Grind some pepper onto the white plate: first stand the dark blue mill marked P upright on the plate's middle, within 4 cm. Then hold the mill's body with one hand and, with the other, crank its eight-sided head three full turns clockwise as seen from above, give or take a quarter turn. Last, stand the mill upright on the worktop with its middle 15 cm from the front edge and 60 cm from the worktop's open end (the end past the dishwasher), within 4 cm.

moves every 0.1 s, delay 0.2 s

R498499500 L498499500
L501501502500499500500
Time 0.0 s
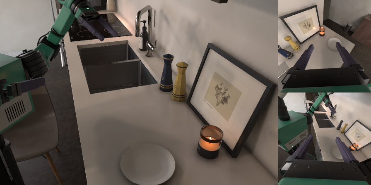C532 R442563360509538592599490495080e388596307 L477578471570554454454486412080e399607513

L504503506500496501500
L509507511501493502500
L514510516501490503500
L519513521501487503500
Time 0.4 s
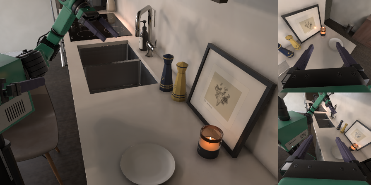C532 R442563360509538592599490495080e388596307 L478579473571555457458485411080e399606513

L522516526502485504500
L523517528502483505500
L524517528502483504500e502491501
L524517528502483504500e507491501
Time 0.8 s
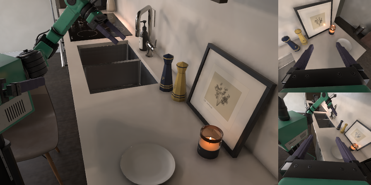C532 R442563360509538592599490495080e388596307 L488586483575561473477485404080e397604514

L523518528502483504500e508489501
L523518528502482504500e509487502
L523517528502482505500e514489502
L523516528502483504500
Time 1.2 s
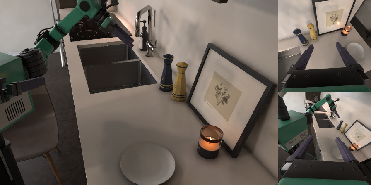C532 R442563360509538592599490495080e388596307 L499594495574567494503487401080e399600514

L523517528502483504500
L522517528502482504500
L522517527503482505500
L522517527503483505500
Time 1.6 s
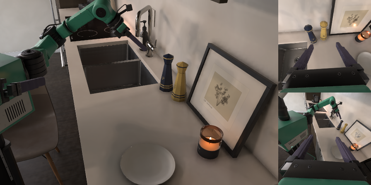C532 R442563360509538592599490495080e388596307 L510602508568572514529491405080e406595514

R499500499 L523517528502483504500
L524519529502483503500
L527521530502485503500
L526522528502489503500
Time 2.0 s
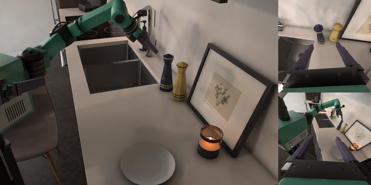C532 R442563360509538592599490495080e388596307 L520611520556576532553496415080e418591513

L523521523
L518516517501498499500
L512511511
L506505506
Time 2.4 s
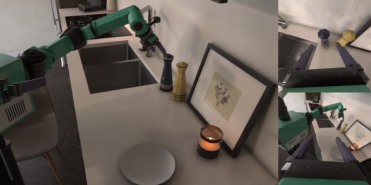C532 R443563360509538592599490495080e388596307 L532621531548578540564500423080e432592508

hold
hold
hold
L499499499500500500500
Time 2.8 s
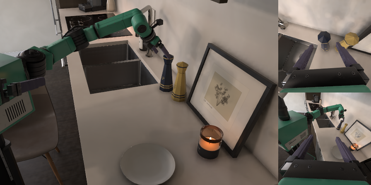C532 R442563360509538592599490495080e388596307 L535623534549577541564500423080e435593507

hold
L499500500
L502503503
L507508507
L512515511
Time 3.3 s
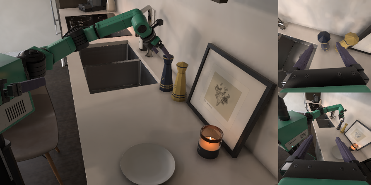C532 R442563360509538592599490495080e388596307 L535623534549577541564500423080e435593507

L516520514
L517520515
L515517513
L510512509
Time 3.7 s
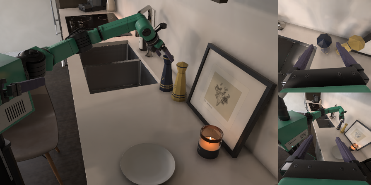C532 R442563360509538592599490495080e388596307 L540630539549577541564500423080e440595504

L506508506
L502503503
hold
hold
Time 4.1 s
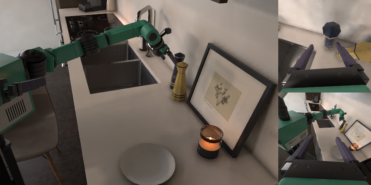C532 R442563360509538592599490495080e388596307 L546637543549577540564500423080e447597498

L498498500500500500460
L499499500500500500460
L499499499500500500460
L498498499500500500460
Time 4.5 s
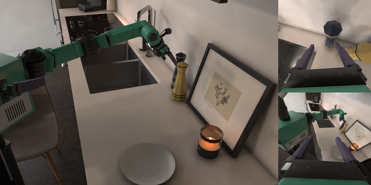C532 R442563360509538592599490495080e388596307 L546637544549577541564500423059e448597498

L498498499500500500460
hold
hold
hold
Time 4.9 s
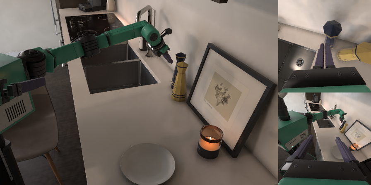C532 R442563360509538592599490495080e388596307 L546637543548578541564500423000e448597498

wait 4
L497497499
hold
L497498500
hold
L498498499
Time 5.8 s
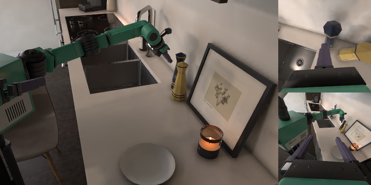C532 R442563360509538592599490495080e388596307 L546637543548577541564500423000e448597498

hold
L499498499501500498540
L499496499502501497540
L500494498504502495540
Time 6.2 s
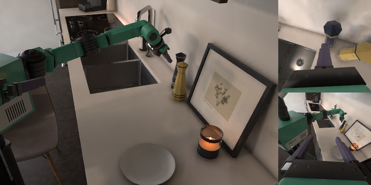C532 R442563360509538592599490495080e388596307 L546636543549577541564500423000e448597498

L501492496506503491540
L502490495508504489540
L502489495509505488534
L503489494509505487500
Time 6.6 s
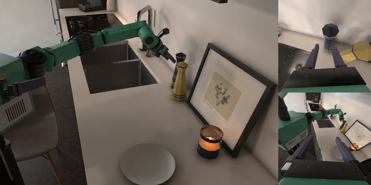C532 R442563360509538592599490495080e388596307 L547634542558568545562500421055e442596503

L503488493509505487500
L506490496508505488500
L512495501507505491500
L517500507505503494500
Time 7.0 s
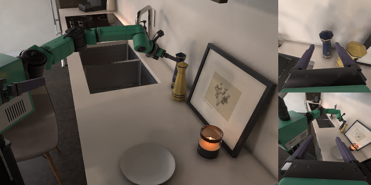C532 R442563360509538592599490495080e388596307 L549629540573549548555500417074e434593508

L520504510502501497500
L518505512
L516505511500500499500
L514503509
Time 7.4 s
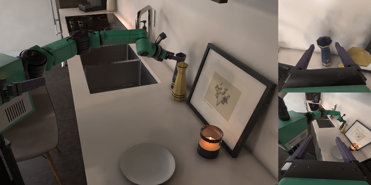C532 R442563360509538592599490495080e388596307 L557631543578541548552500415074e438596505

L511502507
L507502505
hold
L499499501
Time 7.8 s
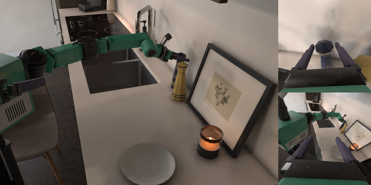C532 R442563360509538592599490495080e388596307 L564633547578541548552500415074e447600499

hold
L498498499500500500460
L498498499500500500460
L498499499500500500460
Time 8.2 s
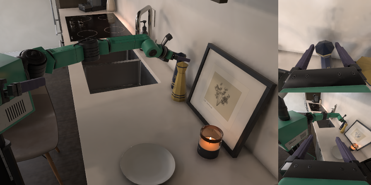C532 R442563360509538592599490495080e388596307 L564633548578541548552500415074e449601497

L498499499500500500460
L498499499500500500490
L498499499500500500490
L498499499500500500490
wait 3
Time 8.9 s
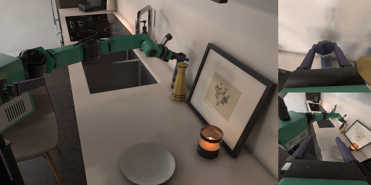C532 R442563360509538592599490495080e388596307 L564633548578541548552500415056e449601497

hold
R498497500 L498497500
R498491500e501492500 L498491500e502491499
R498483500e500483500 L498481499e502481499
R497478499e500478500 L497474499e501476499
R496477498e501477500 L496473499e501477499
R497480498e501480500 L497476499e502480499
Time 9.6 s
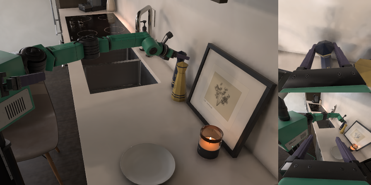C532 R443559361509538592599490495080e388592307 L564630548578541548552500415056e449597497

R498487499e501487500 L498485498e502487498
hold
hold
hold
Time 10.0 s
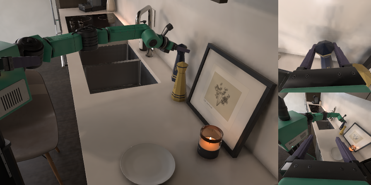C532 R442551360509538592599490495080e388584307 L564621548578541548552500415056e449588497

hold
hold
L492496497
L486496495500501499500
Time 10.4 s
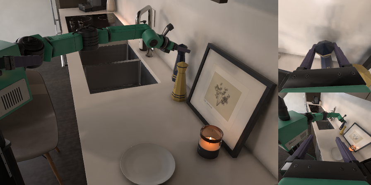C532 R443551360509538592599490495080e388584307 L564621548578541548552500415056e449588497

L478497492500502500500
L471497489500503500500
L464496487500503500500
L460496484500503501500
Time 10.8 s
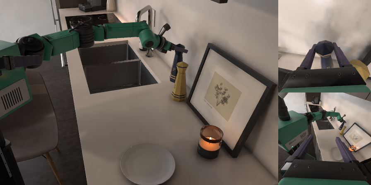C532 R443551360509538592599490495080e388584307 L560620546579540547551500414056e442586503

L458497482500504501500
R498500499 L458497480500505500500
R501505501500502500500 L461497474500505500500e462489507
R505512503501504500500 L466497467500506501500
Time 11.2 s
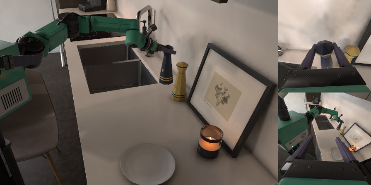C532 R442551360508538592599490495080e388584307 L543620540581540543547500412056e424577511

R511521506502506500500 L475497459500508501500
R516528508502509500500 L485497451500509500500
R520535510502511500500 L496498446500510500500
R523540512503512500500 L505498444500511500500
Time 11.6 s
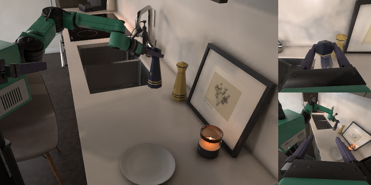C532 R445556362513537592599490490080e386588306 L529619526584541535538500407056e410573513

R524543513503513500500 L509499442500511500500
R523543513503514500500 L509499443500510499500
R523542513503514499500 L506498443500510499500
R523542513503513499500 L503498443500510500500
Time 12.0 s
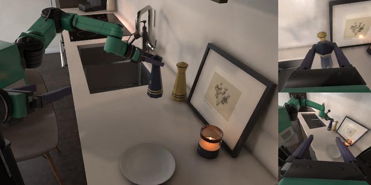C532 R456574367529533590596492472080e379598305 L530619502589541522523500403056e411574513

R523543512503513500500 L501499442500510500500
R523543512503514500500 L499500442500510499500
R524543512503514500500 L496501443499510499500
R524543512504514500500 L494501443499510500500
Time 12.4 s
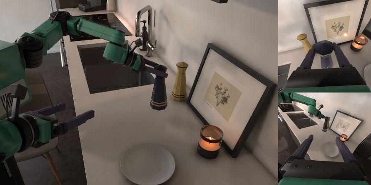C532 R467593373546529584588493454080e374606306 L533619477591541508509501400056e420577512

R523543512504514500500 L491502444500510500500
R523543511503514500500 L488503444500510500500
R522543511503513500500 L486503444500509500500
R521543512503512500500e504539530 L485503445500509500500
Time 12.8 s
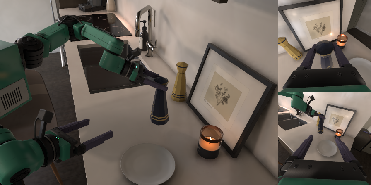C532 R478612379562525574577497437080e372614309 L531621452591541495494500400056e430581509

R520544511502510500500e502546542 L484503445500509500500
R518545510501509500500e500542547 L483503446499509500500
R513543508501506500500e499530540 L484503450499508500500
R509538506e501518526 L484503454500508500500
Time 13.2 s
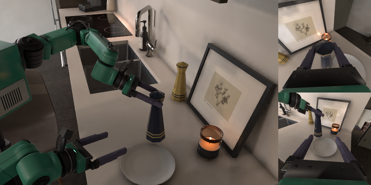C532 R488631384573523564566499425080e374629322 L525623428590541483481501402056e441585503

R505528503e503508513 L486502461500507500500
R502517502e503502506 L489501468500505500500
R500508501 L491500477500504499500
L493500485500503499500
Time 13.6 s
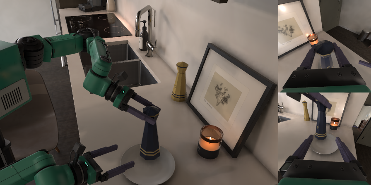C532 R493647387576522561562500422080e375638333 L519625408587541473470500405056e451590495

L495499493
L497498498
R499499500
hold
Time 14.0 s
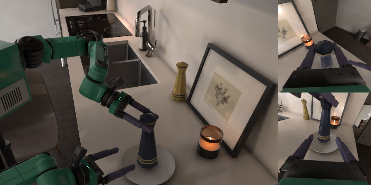C532 R493650388576522561562500422080e375638334 L517626401586540469466500406056e454592491

hold
hold
R497498499
hold
hold
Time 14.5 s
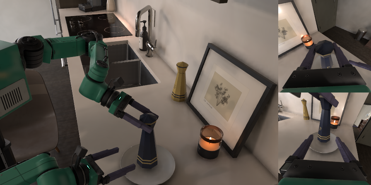C532 R493650388576522561562500422080e375638334 L517625401586540469466500406056e454592491

hold
L498504500
L498510499
L498513499
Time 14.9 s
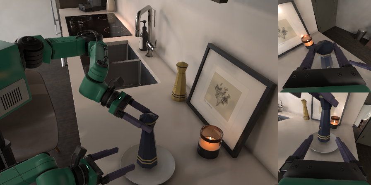C532 R493649387576522561562500422080e375638334 L517626401586540469466500406056e454592491

L498512500500500501524
L497507500
hold
hold
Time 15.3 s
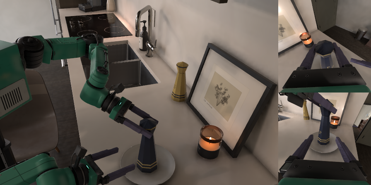C532 R493649387576522561562500422080e375638334 L517631401586541469466500406056e454593490

R498499500
hold
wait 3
L499499500501499502500
L499500500502499505500
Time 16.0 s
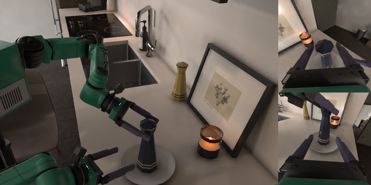C532 R493649387576522561562500422080e374638334 L517632401586541469466500406080e454594490

L498501500502498509500
L498502501503497512500e506495494
L498501501504497515500
L497502500504497517500
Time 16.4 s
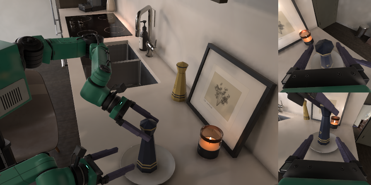C532 R493649387576522561562500422080e374638334 L516632401583548471468499405080e455593489

L496502500504497518500
L496501501504497518500
L496501501504497518500
R499499501 L496501501504497518500
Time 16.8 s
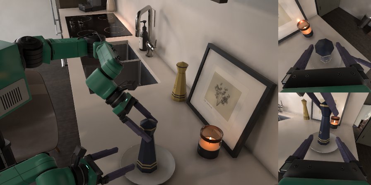C532 R493649387576522561562500422080e374638334 L516633401569569479473498404080e459591485

R504501504 L496501501504497518500
R509503509 L495501501504497518500
R517506515500501500500 L496500501504497517500
R524509520 L496500501504496517500
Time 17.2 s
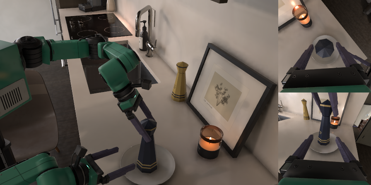C532 R494650388576522561562500422080e375638335 L514634402548586486478497403080e462591478

R529510525 L495500501504496518500
R532509527499501500500 L495499501504497518500
R528507524 L496499501504497515500
R522505519 L496499501504497513500
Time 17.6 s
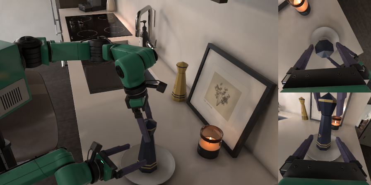C532 R504654397577522560562500421080e386638343 L513634402524597494484498401080e466590468

R516503513 L495499500503498510500
R511501508 L495498499502499506500
R504500504e510494502
L498499500500500501500
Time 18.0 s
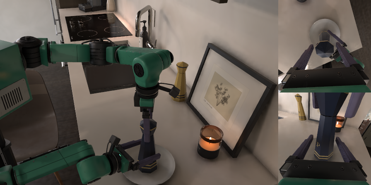C532 R516656406577522560561500421080e397634352 L512635402503600500488500401080e468589460

hold
R498499500500500500460
R499499500500500500460
R499498500500500500460
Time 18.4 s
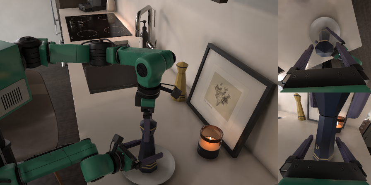C532 R517657407577522560561500421080e399633352 L511634402500600500488500401080e468589458

R498498500500500500460
R498498500501500500490
R498498500501500500490
R498498500500500499490
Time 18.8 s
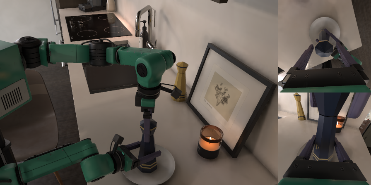C532 R517657407577523560561500421058e399633352 L512634402500600500488500401080e468589458

hold
R498498500500500500500
hold
hold
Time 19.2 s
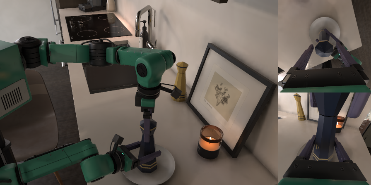C532 R517657407577522560561500421058e399633352 L512634402500600500488500401080e468589458

hold
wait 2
R497497500
hold
hold
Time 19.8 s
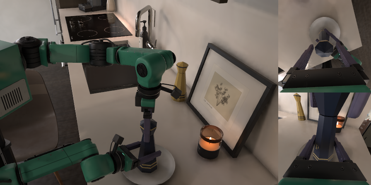C532 R517657407577522560561500421058e399633352 L512634402500600500488500401080e468589458

hold
L498499500500500499460
L498499500500500499460
L498499499500500500460
L498499499500500500460
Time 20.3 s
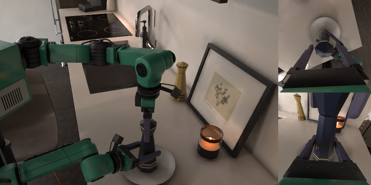C532 R517657407577522560561500421058e399633352 L512634403501600500488500401065e468589459

L498498499500500500490
L497499499500500500490
L498499500500507500490
L498499500500519500500
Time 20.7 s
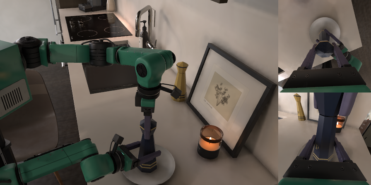C532 R517657407577522560561500421058e399633352 L512634402500600500488500401053e468589458

L498499500500532500500
L498499499500543500500
L498499499500548500500
L498499499500549500500
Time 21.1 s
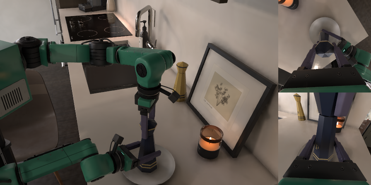C532 R517657407577522560561500421058e399633352 L512635403501600500454500411053e468588459

L498499500500550500500
L498498500500550500500
L498498500500550500500
L498499500500550500500
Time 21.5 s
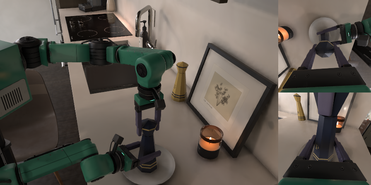C532 R517657407577522560561500421058e399633352 L512635402500600500406500467053e468588459

L498499499500549500500
L498499499500549500500
L498499499500550499500
L498499500500550499500
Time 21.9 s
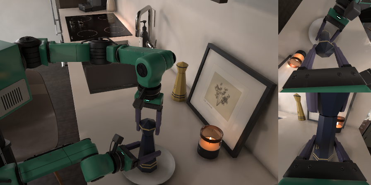C532 R517657407577522559561500421058e399633352 L512634402500600500408500540053e468587459

L499499500500550500500
L499499500500550500500
L499498499500550499500
L498498499500550499500
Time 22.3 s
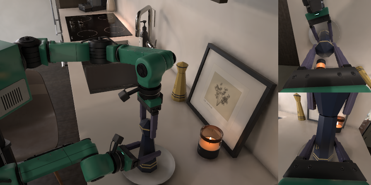C532 R517657407577523559561500421058e399633353 L512635403500600501461499592053e468587459

L498499499500545500500
L498499499499537500500
L498499499499526499519
hold
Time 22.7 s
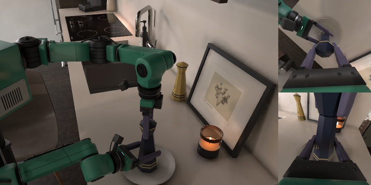C532 R517657407577523559561500421058e399633352 L512635402500600501530499596053e468586458

hold
L498499500500500500500
L498499500500493500500
L498499500500479500500
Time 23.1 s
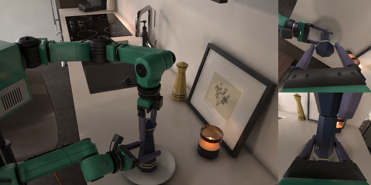C532 R517657407577522560561500421058e399633352 L512634402501600500545499589072e468586459

L498499500500465500500
L498499500500453500500
L498499500500447499500
L498499500500446499500
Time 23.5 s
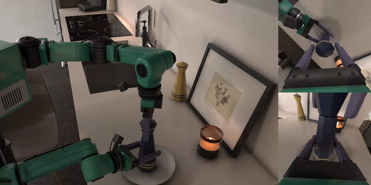C532 R517657407577522560561500421058e399633352 L512634402500600501507499600072e468586459

L498498500499446500500
L498498499499445500500
L498499499500445499500
L498499499500446499500
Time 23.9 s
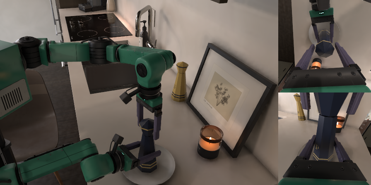C532 R517657407577522560561500421058e399633352 L512634403500600500432500573072e468587459

L498499500499446500500
L498499500499445500500
L498499500500445500500
L498499500500445499500
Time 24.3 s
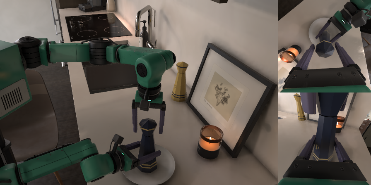C532 R517657407577522560561500421058e399633352 L512634402500600500400500499072e468587459

L498499499500446499500
L498498499500446500500
L498498500500445500500
L498499500500445500500
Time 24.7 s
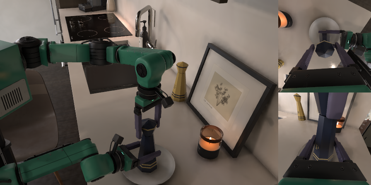C532 R517657407577522560561500421058e399633352 L512635402500600500433500425072e468588459

L498499500500446499500
L498499500500446499500
L498499500500445500500
L497499499500445500500
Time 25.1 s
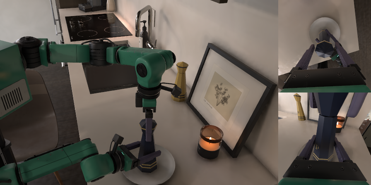C532 R517657407577522560561500421058e399633352 L512634402501600500510500401072e468588458

L498499499500445500500
L498499500500446500500
L498499500500446499500
L498499500500445499500
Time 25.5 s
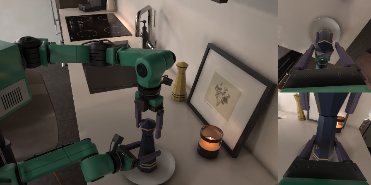C532 R517657407577522560561500421058e399633352 L512634402500600500581500441072e468589458

L498499500500450500500
L498499500500459500500
L498499500500472500500
L498498500500488500500
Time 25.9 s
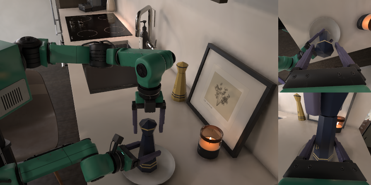C532 R517657407577522560561500421058e399633352 L512635402500600500599500514072e468590458

hold
L498499499500500500500
hold
hold
hold
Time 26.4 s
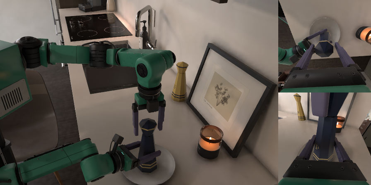C532 R517657407577522560561500421058e399633352 L512635402500600500595500531072e468590458

L497498500500500500460
L497498500500500500460
L498499500500500499460
hold
L499499500500500500490
L499499500500500500490
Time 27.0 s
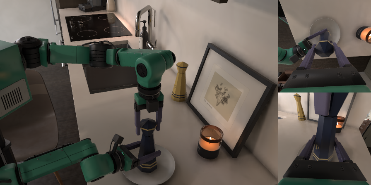C532 R517657407577522560561500421058e399633352 L512634402500600500595500531053e468590458

L498499499500502499490
L498499500500514499500
L498499500500529500500
L498499500500542500500
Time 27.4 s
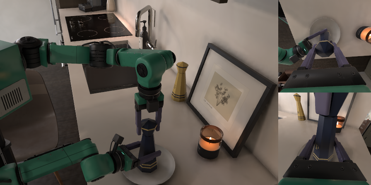C532 R517657407577522559561500421058e399633352 L512634402500600500595500530053e468590458

L498499499500550500500
L498499500500553500500
L498499500500555499500
L498499500500555499500
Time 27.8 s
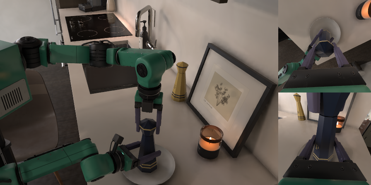C532 R517657407577523559561500421058e399633353 L512634402500600500596500473053e468590458

L499499500500555500500
L499499499500555500500
L498499499500554499500
L498499499500554499500
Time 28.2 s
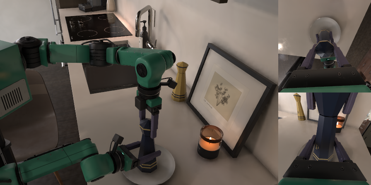C532 R517657407577522559561500421058e399633353 L512634403500600501545501411053e468589458

L498499499499555500500
L498499499499555500500
L498499499500555500500
L498499499500555500500
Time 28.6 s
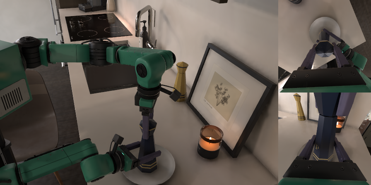C532 R517657407577522559561500421058e399633352 L512634402500600501464501407053e468588458

L498499499499555500500
L498499499499555500500
L498499500500554500500
L498499499500554500500
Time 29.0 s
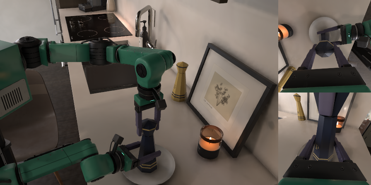C532 R517657407577522559561500421058e399633352 L512634402500600501407501464053e468587459

L498499499500555501500
L498499499500555501500
L498499499500555500500
L498499500500555500500
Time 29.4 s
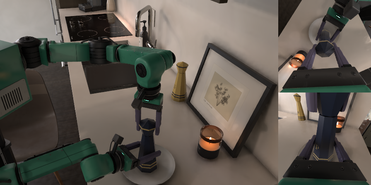C532 R517657407577522560561500421058e399633352 L512634403500600501410500544053e468587459

L498499500500555500500
L498499500500554500500
L498499499500553500500
L498499499500546500500
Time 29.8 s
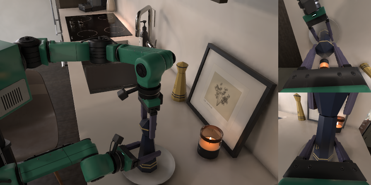C532 R517657407577522560561500421058e399633352 L512634402501600501472500596053e468586459

L498499499500535500519
L498499500500520500500
L498499500500507500500
hold
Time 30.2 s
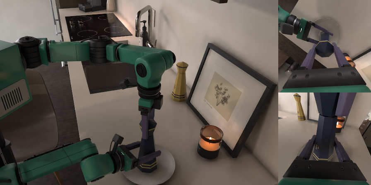C532 R517657407577522559561500421058e399633352 L512634402500600500539499592058e468586459

L498499500500497500500
L498499500500486500500
L498499499500472500500
L498499499500458499500
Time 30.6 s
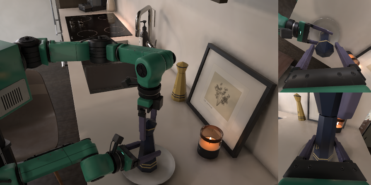C532 R517657407577522560561500421058e399633352 L512634403500600500543500590072e468586459

L498499500500449499500
L498499500499446500500
L498499500499446500500
L498499500500446500500
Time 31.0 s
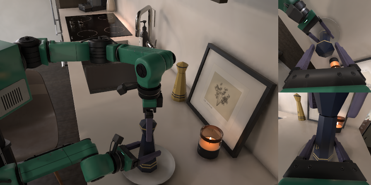C532 R517657407577522560561500421058e399633352 L512635402501600501486499599072e468586459

L498498500500445500500
L498498499500445499500
L498499499500446499500
L498499500500446500500
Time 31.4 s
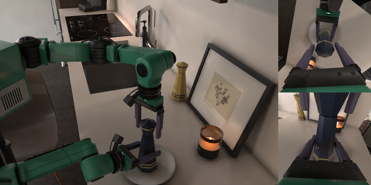C532 R517657407577522560561500421058e399633352 L512635402500600500418500557072e468587459

L498499500500445500500
L498499500500445499500
L498499500500446499500
L498499500499446499500
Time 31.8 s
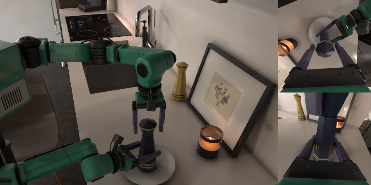C532 R517657407577522560561500421058e399633352 L512634402500600501403500477072e468587458

L498499499499445500500
L498498499500445500500
L498498499500446500500
L498499500500446499500
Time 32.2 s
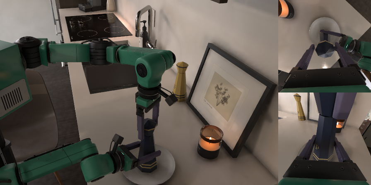C532 R517657407577522560561500421058e399633352 L512635402500600500451500413072e468588459

L498499501500445499500
L497499500500445500500
L497499499500445500500
L498499499500445500500
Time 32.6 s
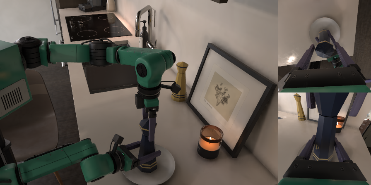C532 R517657407577522560561500421058e399633352 L512634402501600500531500405072e468588459

L498499500500446500500
L498499500500446500500
L498499500500447500500
L498499500500454500500
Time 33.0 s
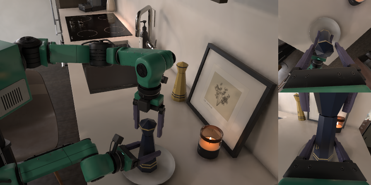C532 R517657407577522560561500421058e399633352 L512635402500600500591500459072e468589458

L498499500500465500500
L498499500500480500500
hold
hold
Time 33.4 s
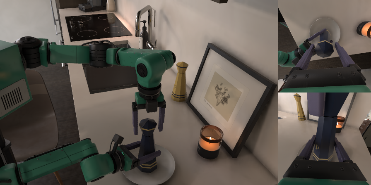C532 R517657407577522560561500421058e399633352 L512635402500600500597500526072e468590458

hold
L498498499500500499460
L498498499500500499460
L498499500500500500460
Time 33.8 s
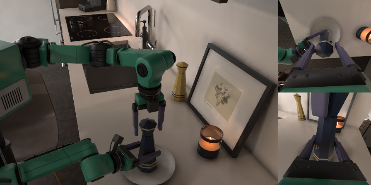C532 R517657407577522560561500421058e399633352 L512635402500600500595500532072e468590458

L498499500500500500490
L498499500500508500490
L498499500500521500490
L498499500501535500500
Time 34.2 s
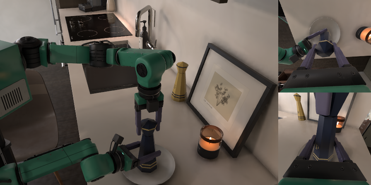C532 R517657407577523560561500421058e399633352 L512634402500600500595500531055e468590458

L498499500501547500500
L498499500500553500500
L498499500500554500500
L498499500500555499500
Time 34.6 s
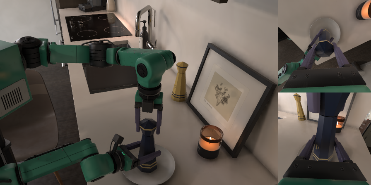C532 R517657407577523559561500421058e399633353 L512634402500600500596500473054e468589458

L498499500500555499500
L498499499500555500500
L498499499500555500500
L498499499500555500500
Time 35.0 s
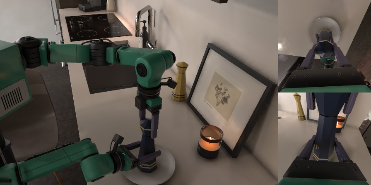C532 R517657407577523559561500421058e399633353 L512634403500600500545500411054e468589459

L498499500500554500500
L498499500500554499500
L498499500500555499500
L498499500500555500500
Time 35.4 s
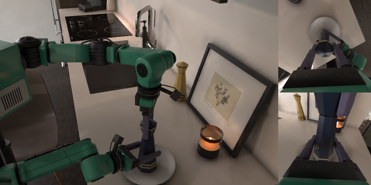C532 R517657407577522560561500421058e399633352 L512634402500600500465500406054e468588458

L499499499500555500500
L499499499500555500500
L498499499500555499500
L498499499500555499500
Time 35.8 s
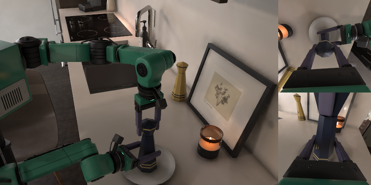C532 R517657407577522560561500421058e399633352 L512634403500600500407500463054e468587459

L498499500500555500500
L498499500500555500500
L499499499500555500500
L499499499500554499500
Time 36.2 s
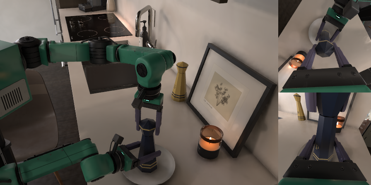C532 R517657407577522559561500421058e399633352 L511634403500600500410500544054e468587459

L498499499500554499500
L498499499500555500500
L498499500499555500500
L498499500499550500500
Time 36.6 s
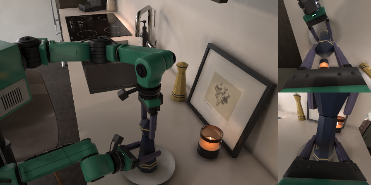C532 R517657407577522559561500421058e399633352 L512634402500600501472499596054e468586459

L498499499500542500500
L498499499500528500518
L498499499500512500500
hold
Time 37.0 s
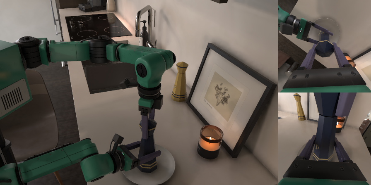C532 R517657407577522559561500421058e399633353 L512634403500600501539499592054e468586459

hold
L498499500499493500500
L498499500499481500500
L498499500500467500500
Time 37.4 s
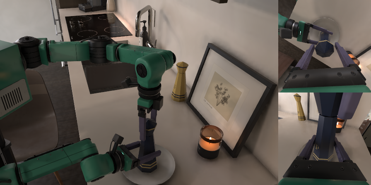C532 R517657407577522560561500421058e399633352 L512634402500600501543499590072e468585459

L498499500500457500500
L498499499500451500500
L498498500500450500500
L497498500500450499500
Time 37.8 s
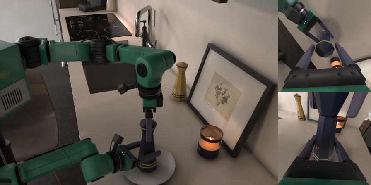C532 R517657407577522560561500421058e399633352 L512635402500600500491500600072e468586459

L497499500500449499500
L498499500500449500500
L498499500500449500500
L498499499500450499500
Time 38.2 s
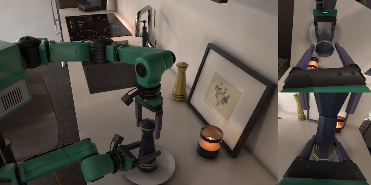C532 R517657407577522560561500421058e399633352 L512634403500600500424500565072e468586459

L498499499499450499500
L498499499499449500500
L498499500500449500500
L498499500500450500500
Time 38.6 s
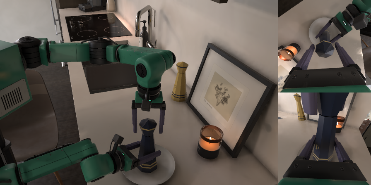C532 R517657407577522560561500421058e399633352 L512635402500600500400500494072e468587459

L498499500500450499500
L498499500500449499500
L498498500500449500500
L498498499500450500500
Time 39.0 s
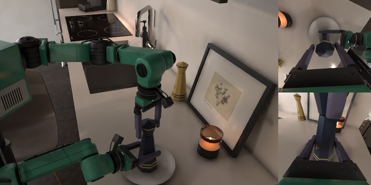C532 R517657407577522560561500421058e399633352 L512635402500600500433501426072e468587459

L498499499500450499500
L498499500500449499500
L498499500500449500500
L498499500500450500500
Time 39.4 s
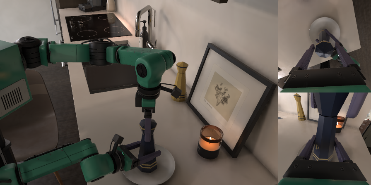C532 R517657407577522560561500421058e399633352 L512634402500600500503500400072e468588458

L498499500500450500500
L498499500500454500500
L498499499500461499500
L498499499500474499500
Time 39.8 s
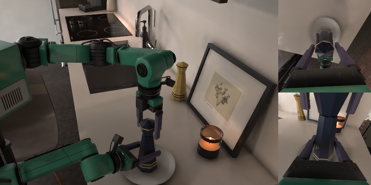C532 R517657407577522560561500421058e399633352 L512634403500600500571500430072e468589458

L498498500500489500500
hold
hold
hold
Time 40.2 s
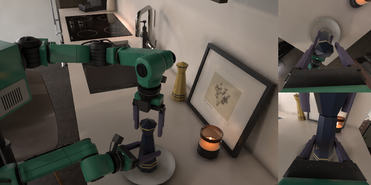C532 R517657407577522560561500421058e399633352 L512634402500600500590500456072e468589458

L498499500500500500460
L498499500500500500460
L498499500500500500460
L498499499500500499460
L498499499500500499490
L498499500500500500490
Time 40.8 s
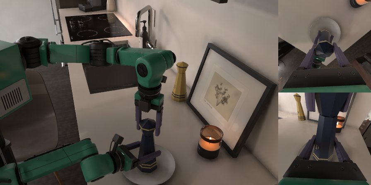C532 R517657407577522560561500421058e399633352 L512634403500600500589500455055e468589458

L498499500500507500490
L498499499500520500500
L498499499500533500500
L498499500500543500500
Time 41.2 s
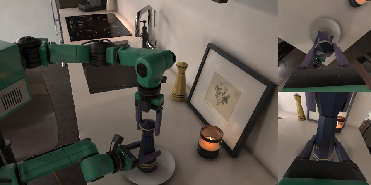C532 R517657407577522559561500421058e399633352 L512634402500600500588500452055e468589458

L498499500500549500500
L498499500500551500500
L498499500500551500500
L498499499500551500500
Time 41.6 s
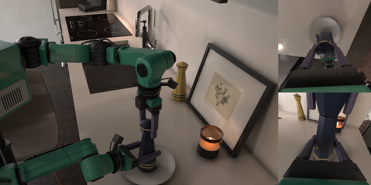C532 R517657407577522559561500421058e399633352 L512634402500600501544501410055e468588458

L498499499500552500500
L498499500499552500500
L498499500499551500500
L498499500500551500500
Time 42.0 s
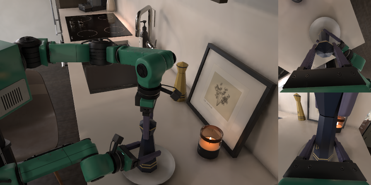C532 R517657407577522559561500421058e399633352 L512634402500600501468501405055e468587458

L498499500500551500500
L498499499500551500500
L498499500500552500500
L498499500500552500500
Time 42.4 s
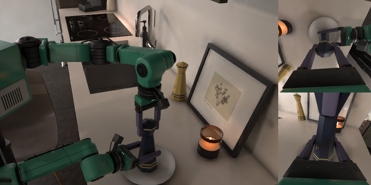C532 R517657407577522559561499421058e399633353 L512634402500600500411500455055e468587458

L498499500500551500500
L498499500500551499500
L498499500500551499500
L498499500500551500500
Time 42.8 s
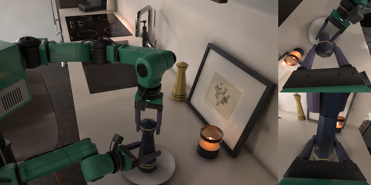C532 R517657407577523559561499421058e399633353 L512635402500600501405500531055e468586458

L499499499500551500500
L499499499500552500500
L498499499500547500500
L498499500499539500500
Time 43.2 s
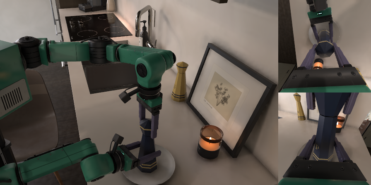C532 R517657407577523559561500421058e399633353 L512634403500600501453499589055e468586459

L498499500499526500500
L498499500500512500500
L498499499
hold
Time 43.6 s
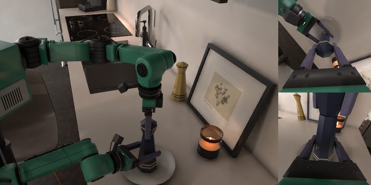C532 R517657407577523559561500421058e399633353 L512634403500600500509500600055e468586459

hold
R498498500500500499522
hold
hold
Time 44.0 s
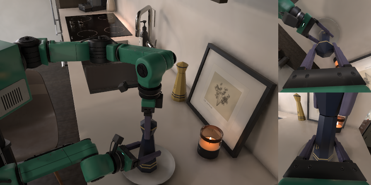C532 R517657407577522560561500421058e399633352 L512634402500600501512499599055e468586459

hold
R494498497
R489496493
R482492487 L498495499
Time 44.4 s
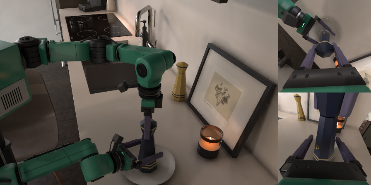C532 R517656407577522560561500421080e399633352 L512635403500600501512499599055e468586459

R475488480500500500500 L497488499
R467485476 L495480505500498499500
R461482472e464511480 L492475515500496499500
R461481472e465508480 L487479528500493500500
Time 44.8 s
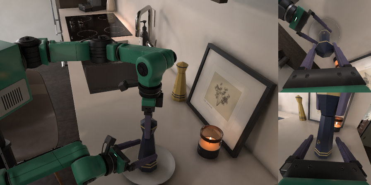C532 R510654401577522559561500421080e391637348 L512633402500600501512499599055e468585458

R465483475 L483489541499490500500
R472487481 L480496550500488500500
R480491487 L480499552500487501500
R488494492 L479500551500487501500
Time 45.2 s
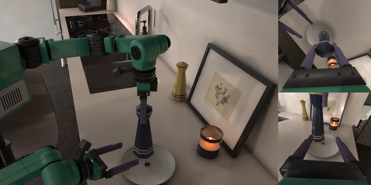C532 R495647389578522559561500420080e375641340 L507625414501600500502500600055e465584471

R495497496 L477499550501487501500
L475499549501487501500
R498499499 L474500548500488501500
L472500547500488501500
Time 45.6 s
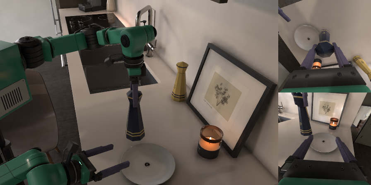C532 R489644386577522559561500421080e370640336 L499625436501600500483500598055e455584491

L470500546501488501500
L469500546501488500500
L468501545500489500500
L467501544500489501500e449497516
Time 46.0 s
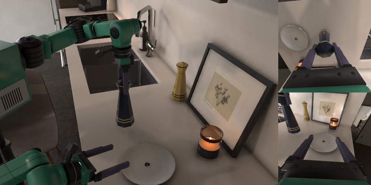C532 R489644386577522560561500421080e370640335 L487626457501600500465500594055e437583506

L467501544501489501500e450499510
L469502542501489501500e451501506
L471503539500490501500
L478507530500493500500
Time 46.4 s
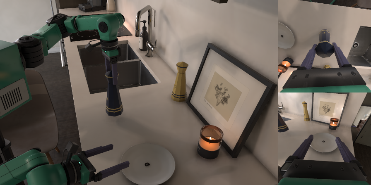C532 R489644386577522560561500421080e370640335 L474627477501600500450500586055e413581514

L487513517501496500500
L494515506
L498514501
L499509500
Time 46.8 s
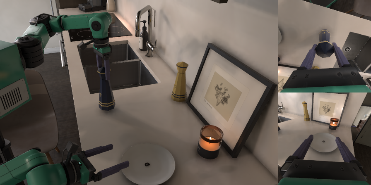C532 R489644386577522560561500421080e370640335 L465631490501600500441500580055e398581514

L498503500
hold
hold
hold
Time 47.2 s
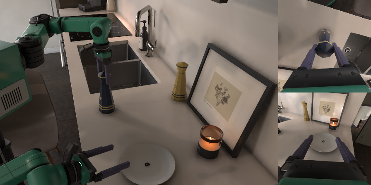C532 R489644385577522560561500421080e370640335 L465636490500600501440500580055e397581514

hold
hold
R500500499 L500499499
hold
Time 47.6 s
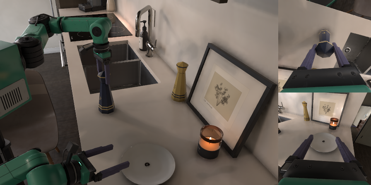C532 R489644386577522560561500421080e370640335 L465636490500600501440500580055e397581514

hold
R498499499
hold
L498499500500500500525
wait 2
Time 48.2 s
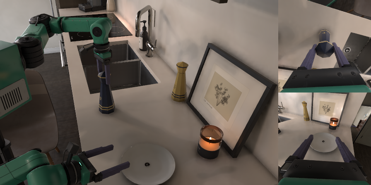C532 R489644385577522560561500421080e370640335 L465636490500600501440500580055e397581514

L499499499
L499498499
L499492500
R499499499 L498484500
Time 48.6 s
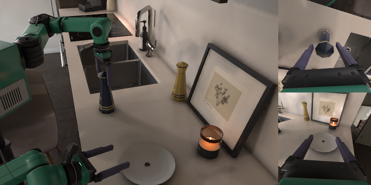C532 R489644385577522560561500421080e370640335 L465636490500600501440500580080e397581514

L499473500500500499500e504500500
L501465501501499497500e503496500
L507462505505499492500e500489499
L512463508508500488500
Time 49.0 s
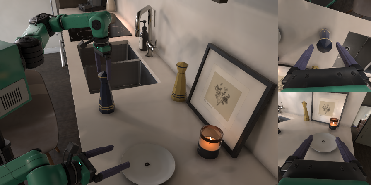C532 R489644385577522560561500421080e370640335 L465627491501600501440500580080e398581514

L512468509509500488500
L511474508508500489500
L509481506506500491500
L506487504504500494500
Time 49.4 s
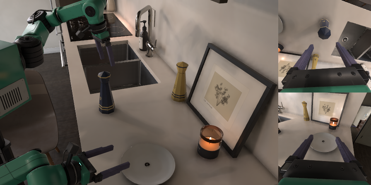C532 R489644385577522560561500421080e370640335 L470613494517598512440501580080e397578513

L502493502502500496500
hold
hold
hold
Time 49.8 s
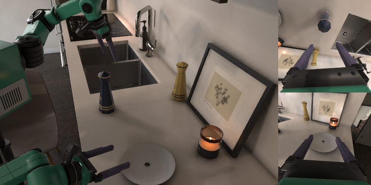C532 R490644385577522560561500421080e370640335 L473608496525595516440502580080e397577513

hold
L498499499
hold
hold
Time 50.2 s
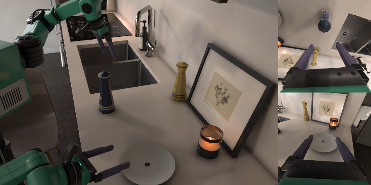C532 R490644385577522560561500421080e371640335 L473608496525595516440502580080e397577513

hold
hold
hold
hold
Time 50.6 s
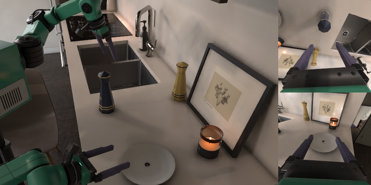C532 R490644385577522560561500421080e371640335 L473608496525595516440502580080e397577513

done
